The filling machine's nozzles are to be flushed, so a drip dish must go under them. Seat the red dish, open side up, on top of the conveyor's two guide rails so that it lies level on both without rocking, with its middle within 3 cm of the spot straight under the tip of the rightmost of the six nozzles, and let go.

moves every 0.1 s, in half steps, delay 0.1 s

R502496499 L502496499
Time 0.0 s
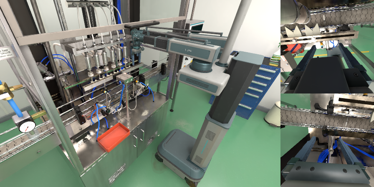C534 R487624614500600499433499426080e511561604 L495624567501600500567499574080e513561550

R512496502506498504500 L511496478499498498500
R528494506515494511500 L520496444497494493500
R542490507524488516500 L529494417495490489500
R546484507529484518496 L532494405495488487500
R543482500528482517500 L533494400495486489500
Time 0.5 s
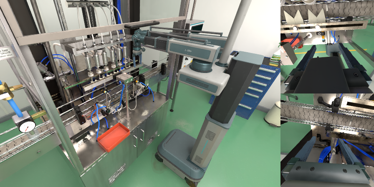C534 R495623616489598514439505421076e525561596 L500624551508600498562497578080e514561537

R539480489529480512500 L528494398495484489500
R531478475528476510500 L524494400495482489500
R524476464526474507497 L519494399496482491500
R520478453526472505500 L515494399497480493500
R514478445523470504500 L510494399498478494500
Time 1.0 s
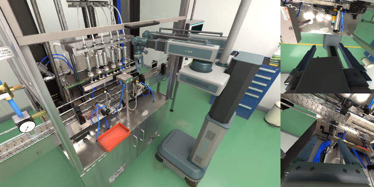C534 R503617607473590535460523411073e542561578 L505623521518598498545494589080e516561513

R509478438522470502500 L504496399498476496500
R508478434522470500496 L498496399499476498500
R507480432522468500500 L492498400500474500500
R505480433521470498500 L490498401499474503500
R501480435520470496500 L492498400498474505500
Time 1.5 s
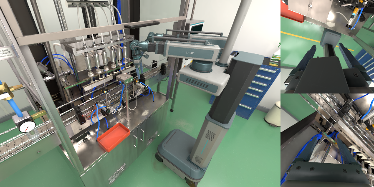C534 R504613590463582543485540410069e552561557 L504623496519598502525493597080e516561488

R497482439519470494497 L492498402498474505500
R493482440521470494500 L494500401498474505500
R493482440521470494500 L496500400498474505500
R492482438521470494500 L500500399498472505500
R490482437521470494496 L504500399496472506500
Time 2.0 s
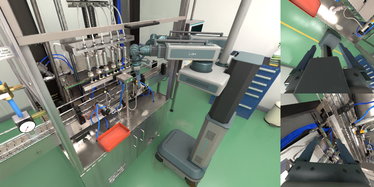C534 R501608571454575547515560421062e556561541 L502623465513599506497494600080e518561465

R490482437521470494500 L509500399496474506500
R491482435521470494500 L513500400496474506500
R491482435521470494500 L518498400494474507500
R491482435521470494497 L523498402494474507500
R491480435522472495500 L525498403494474507500
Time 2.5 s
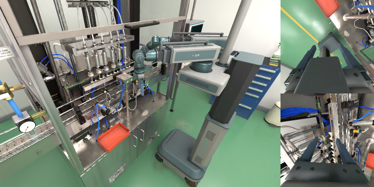C534 R498604553445568548539572443059e558561526 L505623438506600505472497596080e525561444

R490480433524472495500 L532500403494474507500
R487482432524472495500 L537498405493472505500
R485482432523472493496 L543498409495472504500
R484480435525472492500 L539498421495478504500
R485480437526472494500 L532498441494484502500
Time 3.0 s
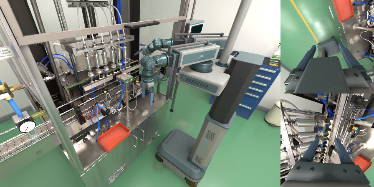C534 R494600536437561547554579470055e559561511 L514624415501600502452498587080e536561426

R484480440526474494500 L521498466496490502500
R483480442526476494497
R480480441527476493500 L503496501
R480480441527476493500
R481478443527476493500 L503498501
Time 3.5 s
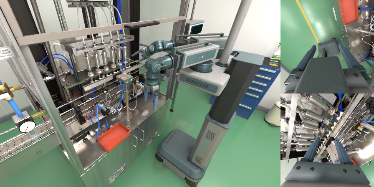C534 R489595519430554546563578505052e557561498 L516624411500600501448499585080e538561423

R481478443530476494496
R482478440530478494500
R482478440530478494500
R481476443530480494500
R481476443530480494497
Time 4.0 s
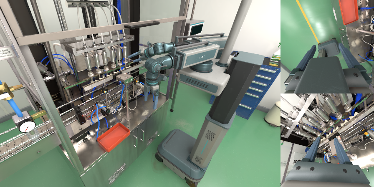C534 R483589503423545545562567540048e555561485 L516624410500600501448499585080e538561423

R481476443530480494500
R482476445531480496500
R480476446533482495500
R478476446533484495496
R474476446533484495500
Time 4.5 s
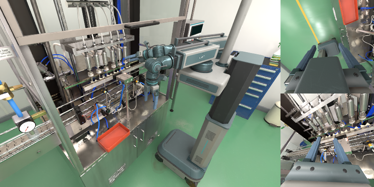C534 R476583485417535543555545570041e551561472 L516624410500600501448499585080e538561423

R473476449535484495500
R473474449535486495500
R473474449535488495497
R471474449535488495500
R469474450535488495500
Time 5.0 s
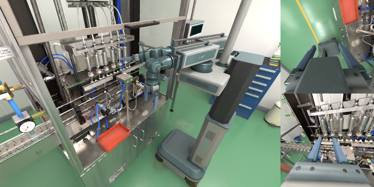C534 R468578472413526542548518586038e545561459 L516624410500600501448499585080e538561423

R473478459531490496500
R478482468524494496500
R488486481514496498500
R498492494504498500497
R501496502500500500497
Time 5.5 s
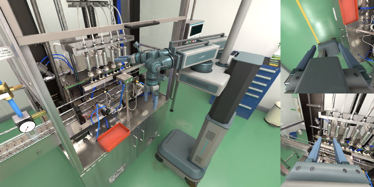C534 R463574464412521542543500590038e540561452 L516624410500600501448499585080e538561423

R501496502500500500497
hold
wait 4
R503498503
R503504503e500508500 L501504502e498508501
R503512501e499516498 L501512502e498516501
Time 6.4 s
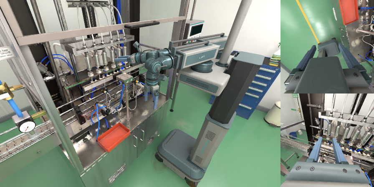C534 R463575464412521542543500590035e540561452 L516624410500600501448499585080e538561423

R503518501e499522498 L503520501e500522500
R503524501e499528498 L503526501e500528500
R503532501e497534499 L503532501e500534500
R501538502e497540499 L501538502e500540500
R501544502e497542499 L501544502e500542500
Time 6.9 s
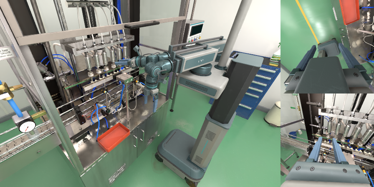C534 R463582464412521542543500590035e540570452 L517632410500600501448499585080e538570423

R501550502e497544499 L503550501e500544500
R503552501e497544499 L503554501e500544500
R503550501e498544501 L503554501e500544500
R503546501e500542500 L501554502e498542501
R503544501e500542500 L501552502e500542500
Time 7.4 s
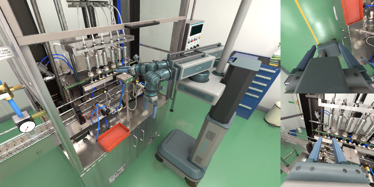C534 R463596464412523542543500590035e540583452 L517644410500600501448499585080e538583423

R503546501e500542500 L503554501e500542500
R503546501e500544500 L503554501e500544500
R503544503e498544501 L503554501e500544500
R502544504e498544501 L501554502e498544501
R501546502e497542499 L501554502e498542501
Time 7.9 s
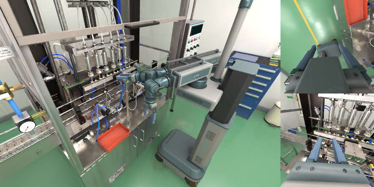C534 R463608464412522542543500590035e540595452 L517657410500600501448499585080e538595423

R503546501e497544499 L501554502e500544500
R503546501e499544498 L503554501e500544500
R503546501e497544499 L503556501e500544500
R501542502e499542498 L502552499e499542498
R501544502e499544498 L500554500e499544498
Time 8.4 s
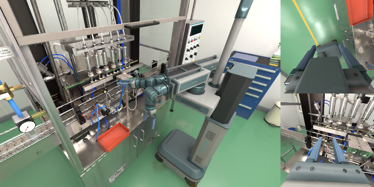C534 R463621464412523542543500590035e540608452 L517669411500600501448499585080e538608423

R503546501e499542498 L501552502e500542500
R503546501e499542498 L503552501e500542500
R503544501e499544498 L503554501e500544500
R503544501e499542498 L501552502e500542500
R501546502e497542499 L501554502e498542501
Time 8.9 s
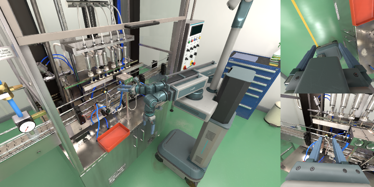C534 R463633464412522542543500590035e540620452 L517682410500600501448499585080e538620423

R501546502e497544499 L503554501e500544500
R501546502e497544499 L503554501e500544500
R503544501e499544498 L501552502e500544500
R503544501e499542498 L501554502e498542501
R503544501e499542498 L503552501e500542500
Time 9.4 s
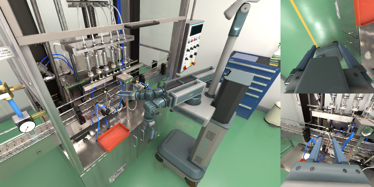C534 R463646464412522542543500590035e540633452 L516694411500600501448499585080e538633423

R503544501e499542498 L502552499e500542500
R503544501e499544498 L500552500e499544498
R501546502e497544499 L501552502e498544501
R501542502e497542499 L501550502e500542500
R501536502e499544498 L503544501e500544500
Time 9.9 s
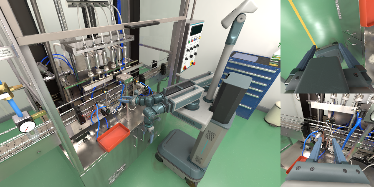C534 R463658464412522542543500590035e540645452 L516707411500600501448499585080e538645423

R502530499e501540497 L503536501e500540500
R502522499e499528498 L503524501e500528500
R503512501e500516500 L500514500e498516501
R501506502e500510500 L500506500e498510501
R501500502
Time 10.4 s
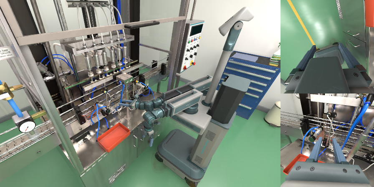C534 R463665464412521542543500590035e540652452 L516715410500600501448499585080e538652423

hold
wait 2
R503498501 L501498502
R503504501 L503504501
R503514501e499516498 L503514501e500516500
R501524502e499526498 L501524502e500526500
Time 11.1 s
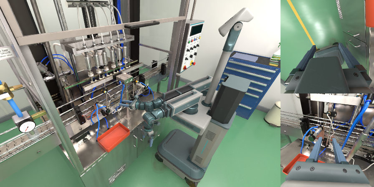C534 R463667464412521542543500590035e540654452 L517717410500600501448499585080e538654423

R501532502e497536499 L501532502e498536501
R501540502e497540499 L500540500e500540500
R503548501e497544499 L502548499e500544500
R503552501e497544499 L503552501e500544500
R501550502e497544499 L501552502e500544500
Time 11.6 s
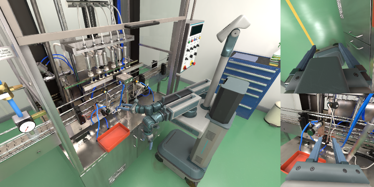C534 R463678464412522542543500590035e540665452 L517727410500600501448499585080e538665423

R501548502e497544499 L501554502e498544501
R502546499e499544498 L501554502e500544500
R502542499e499544498 L503552501e500544500
R501546502e497544499 L500554500e500544500
R501546502e498542501 L500554500e499542498
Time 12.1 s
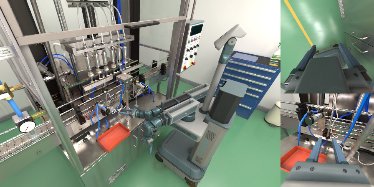C534 R463691464412522542543500590035e540678452 L517739411500600501448499585080e538678423

R503546501e500544500 L501554502e500544500
R503544501e499544498 L503554501e500544500
R501544502e499544498 L502552499e500544500
R500546500e497544499 L500554500e500544500
R502546499e499544498 L501554502e500544500
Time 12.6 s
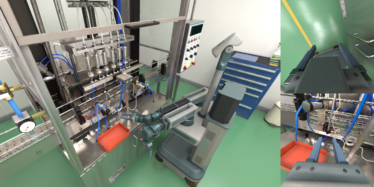C534 R463703464412522542543500590035e540690452 L517752410500600501448499585080e538690423

R503546501e500544500 L501554502e500544500
R501544502e500544500 L501552502e500544500
R501544502e498542501 L500554500e500542500
R501544502e500544500 L502552499e500544500
R503544501e500542500 L502552499e500542500
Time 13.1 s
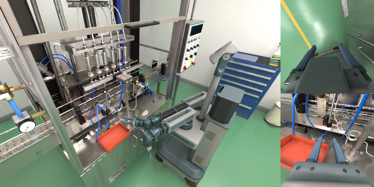C534 R463716464412522542543500590035e540703452 L516764410500600501448499585080e538703423

R503542501e499544498 L501550502e500544500
R502536499e499542498 L501542502e500542500
R500526500e499534498 L501530502e500534500
R501514502e499520498 L502516499e500520500
hold
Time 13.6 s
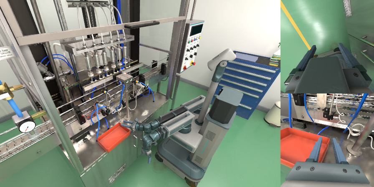C534 R463726464412521542543500590035e540713452 L517775411500600501448499585080e538713423

hold
L501496502
hold
hold
R505504485498496496505
R510514472497492493500
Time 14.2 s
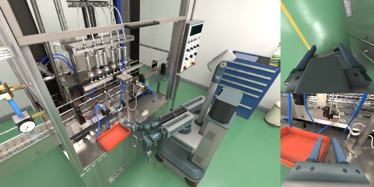C534 R464727463411522541542500591035e540713452 L517775411500600501448499585080e538713423

R512524476494492490500
R509530490492496486500
R506526498495500487500
R503518501496500491500
R502508499
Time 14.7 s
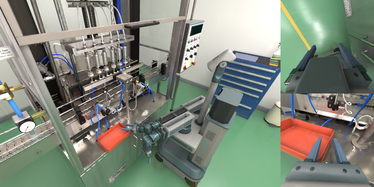C534 R465734460413534536539500592040e541713451 L517775411500600501448499585080e538713423

hold
hold
R501498502500500500460
hold
hold
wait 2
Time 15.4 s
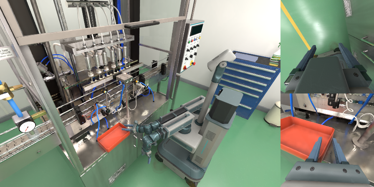C534 R465734460413534536539500592023e541713451 L517775411500600501448499585080e538713423

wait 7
R503496501
hold
hold
R501496502
hold
R501494502
R501488502502500504500
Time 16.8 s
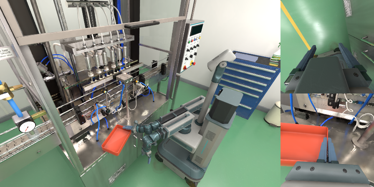C534 R465734460413534536539500592002e541713451 L517775411500600501448499585080e538713423

R504480505501500508500
R519476514502498510500
R535478522502496510500
R542484524500496506500
R537488522500498504500
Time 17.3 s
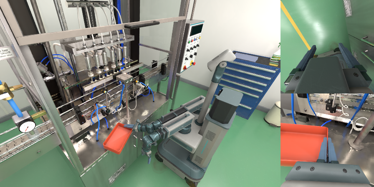C534 R470730463410527535537501593002e549713456 L517775411500600501448499585080e538713423

R521494513
R506496504
hold
hold
hold
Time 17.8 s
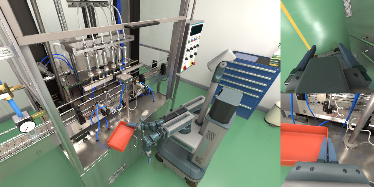C534 R474729465410526535536501593002e552713458 L517775411500600501448499585080e538713423

hold
R503496501 L500496500
R503490501e501494502 L500490500e500494500
R502480499e501484502 L501480502e500484500
R502472499e500476500 L503472501e500476500
R501466502e501470502 L503466501e500470500
R501460502e501464502 L500460500e500464500
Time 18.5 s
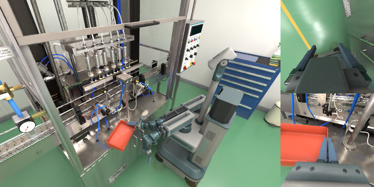C534 R474724465410526535536501593002e552708458 L517771411500600501448499585080e538708423

R501452502e501460502 L500452500e498460501
R502444499e503456501 L500444500e500456500
R503438501e503456501 L501438502e500456500
R503442501e503458501 L501440502e500458500
R501448502e500456500 L503442501e500456500
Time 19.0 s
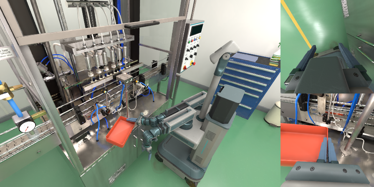C534 R474710465410524535536501593002e552695458 L516757411500600501448499585080e538695423

R500450500e500458500 L502440499e500458500
R500450500e500458500 L500442500e500458500
R503446501e503458501 L501438502e500458500
R503446501e503456501 L501438502e500456500
R503446501e501456502 L503438501e500456500
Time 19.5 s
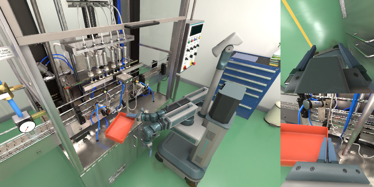C534 R474697465410524535536501593002e552683458 L517745411500600501448499585080e538683423

R501448502e501456502 L502438499e500456500
R501448502e500458500 L500438500e500458500
R500450500e500458500 L501442502e498458501
R502450499e500458500 L501442502e500458500
R503448501e501456502 L503440501e500456500
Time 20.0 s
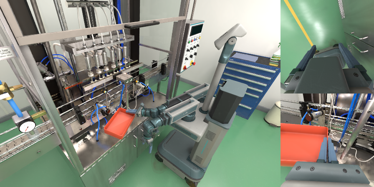C534 R474686465410525535536501593002e552671458 L517733411500600501448499585080e538671423

R503448501e501456502 L502440499e500456500
R501450502e501458502 L500442500e500458500
R501446502e501458502 L501440502e498458501
R501446502e501458502 L501440502e501458502
R503446501e501456502 L503438501e500456500
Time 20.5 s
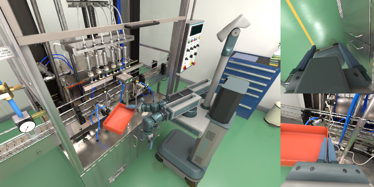C534 R474672465410524535536501593002e552658458 L516720410500600501448499585080e538658423

R503448501e501458502 L503440501e500458500
R503448501e500458500 L501440502e500458500
R503450501e500458500 L500442500e498458501
R503448501e500456500 L500440500e500456500
R501448502e500458500 L503440501e500458500
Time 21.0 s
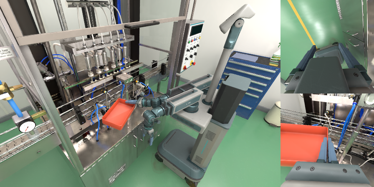C534 R474661465410524535536501593002e552645458 L516708410500600501448499585080e538645423

R500448500e500458500 L503440501e500458500
R501452502e500456500 L503444501e500456500
R503458501e499456503 L501452502e500456500
R503468501e499466503 L501462502e498466501
R503478501e500480500 L501476502e500480500
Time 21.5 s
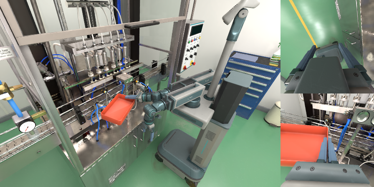C534 R474650465410526535536501593002e552634458 L517697411500600501448499585080e538634423

R501488502e500490500 L502488499e500490500
hold
hold
R524500521497502499500
R545504542497506497500 L501496502
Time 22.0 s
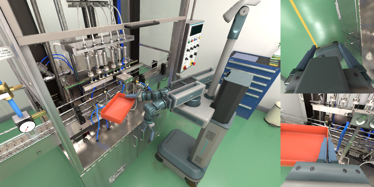C534 R477650468411527536538501593002e553633459 L516696410500600501448499585080e538633423

R565506560497510497500
R579508567496514495500
R587510570496514495500
R587508570496516495500
R585508571497516497500
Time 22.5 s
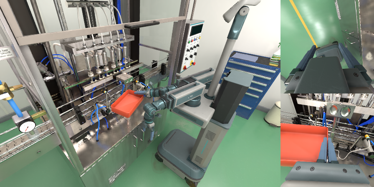C534 R496653484416531545548501588002e570633471 L517695410500600501448499585080e538633423

R587506570497518497500
R588504572497518497500
R587504570498520496500
R590504571498522496500
R589504570498522496500
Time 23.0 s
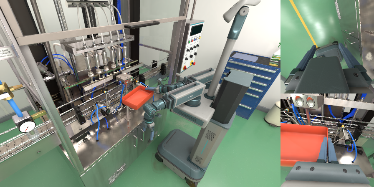C534 R520655504427535559563500578002e588633481 L516695410500600501448499585080e538633423

R585504567498524496500
R580502564497526499500
R572498559498528501500
R564494556501530502500
R549488556502530506500
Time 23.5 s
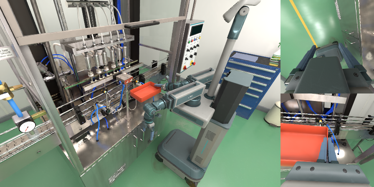C534 R541655521444536575580500560002e598633488 L516695410500600501448499585080e538633423

R532484556501528508500
R521484556502524510500
R513484557502520510500
R510486556502518510500
R507488555501516508500
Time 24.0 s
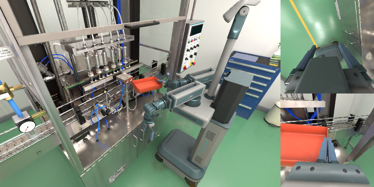C534 R546652536460530586591505541002e594633494 L516695410500600501448499585080e538633423

R506490556500514506500
R505494554498512505500
R504496557498512505500
R503496559498512505500
R503498559497510503500
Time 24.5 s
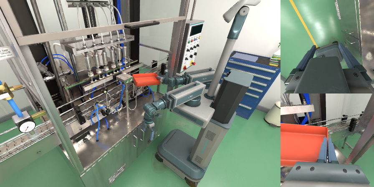C534 R547651552470529591595510529002e590633504 L516695410500600501448499585080e538633423

R502500562497508503500
R501502566497508503500
R499502567496506502500
R494500569498504501500
R486498573499504503500
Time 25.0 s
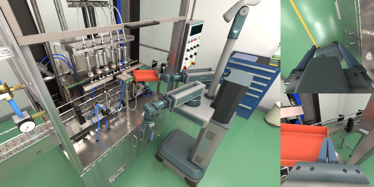C534 R546652570476531592597511522002e587633517 L516695410500600501448499585080e538633423

R479496571
R471494572501498502500
R461492568502492499500
R454492562502488499500
R445494550502486499500
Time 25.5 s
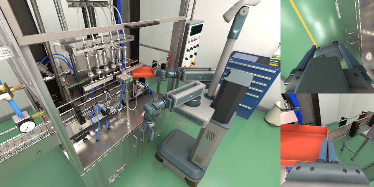C534 R535651591471530591596511527002e579633532 L516695410500600501448499585080e538633423

R437496541501482497500
R429498531500478496500
R427500521500476496500
R425502513498474496500
R424502505498474496500
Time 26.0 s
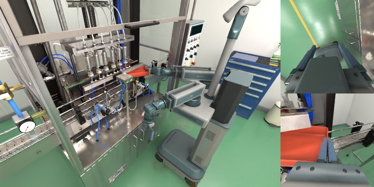C534 R516652597455531584589506545002e570633542 L516695410500600501448499585080e538633423

R426502500500474496500
R431502494498474496500
R436502492499476498500
R440500490499478498500
R443500488499478498500
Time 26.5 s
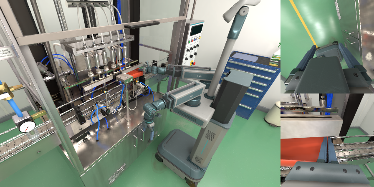C534 R497653596438533571576503565002e561633547 L516695410500600501448499585080e538633423

R450500488499480498500
R464500491499484498500
R478498494500490500500
R492496497
R499496498
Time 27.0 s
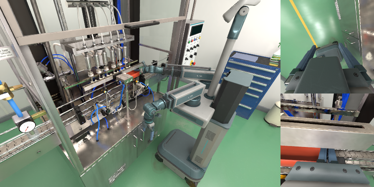C534 R487654593430533563568501574002e556633549 L516695411500600501448499585080e538633423

hold
R503498501
hold
L503498501
R503498501
R503500501 L503500501
R503502501 L502502499
R503504501 L502504499
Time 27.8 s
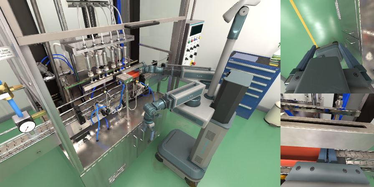C534 R487654593430533563568502574002e556633549 L516696410500600501448499585080e538633423

R502504499 L503504501
R502504499 L503504501
R503506501 L501504502
R503506501 L500506500
R503506501 L502506499
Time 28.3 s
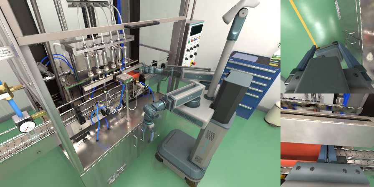C534 R487656593430533563568502574002e556635549 L516698411500600501448499585080e538635423

R503506501 L503506501
R503508501 L503508501
R503508501 L503508501
R502508499 L503506501
R502506499 L503506501
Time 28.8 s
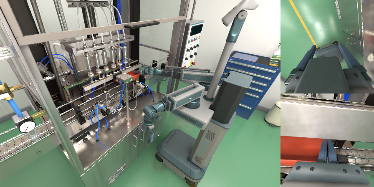C534 R487659593430533563568502574002e556638549 L517701411500600501448499585080e538638423

R503506501 L502506499
R503498501 L503496501
L501494502
hold
hold
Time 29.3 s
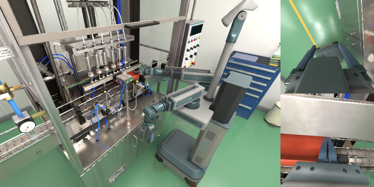C534 R487660593430533563568502574002e556638549 L517701411500600501448499585080e538638423

hold
R503498501500500500525
hold
hold
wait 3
R502496499
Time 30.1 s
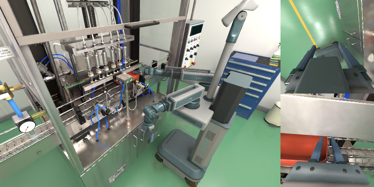C534 R487660593430534563568501574027e556638549 L517701411500600501448499585080e538638423

R509488494504500505500
R518476486507500508500
R531464475512500513500
R543458463512500514540
R555460454512500514540
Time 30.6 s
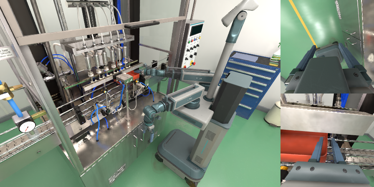C534 R493653588428523566568501574027e564638543 L517701411500600501448499585080e538638423

R561466447509500511540
R565474441507500508540
R568480438507502506540
R564486446504504505540
R554492457502502504527
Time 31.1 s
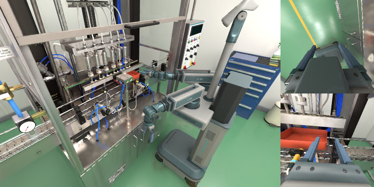C534 R510647572428513568569501573067e581638530 L517701410500600501448499585080e538638423

R533496474
R514498492
hold
hold
hold
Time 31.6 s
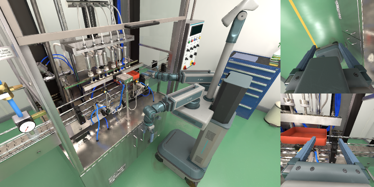C534 R515647568428513568569502573080e585638527 L517701411500600501448499585080e538638423

hold
hold
hold
hold
hold
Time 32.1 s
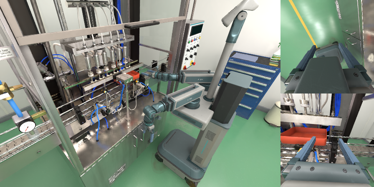C534 R515647568428513568569502573080e585638527 L517701411500600501448499585080e538638423

hold
hold
hold
hold
hold
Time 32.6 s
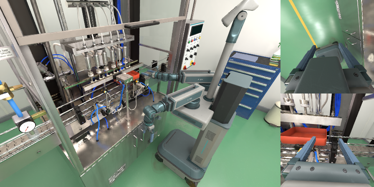C534 R515647568428513568569502573080e585638527 L517701411500600501448499585080e538638423

done
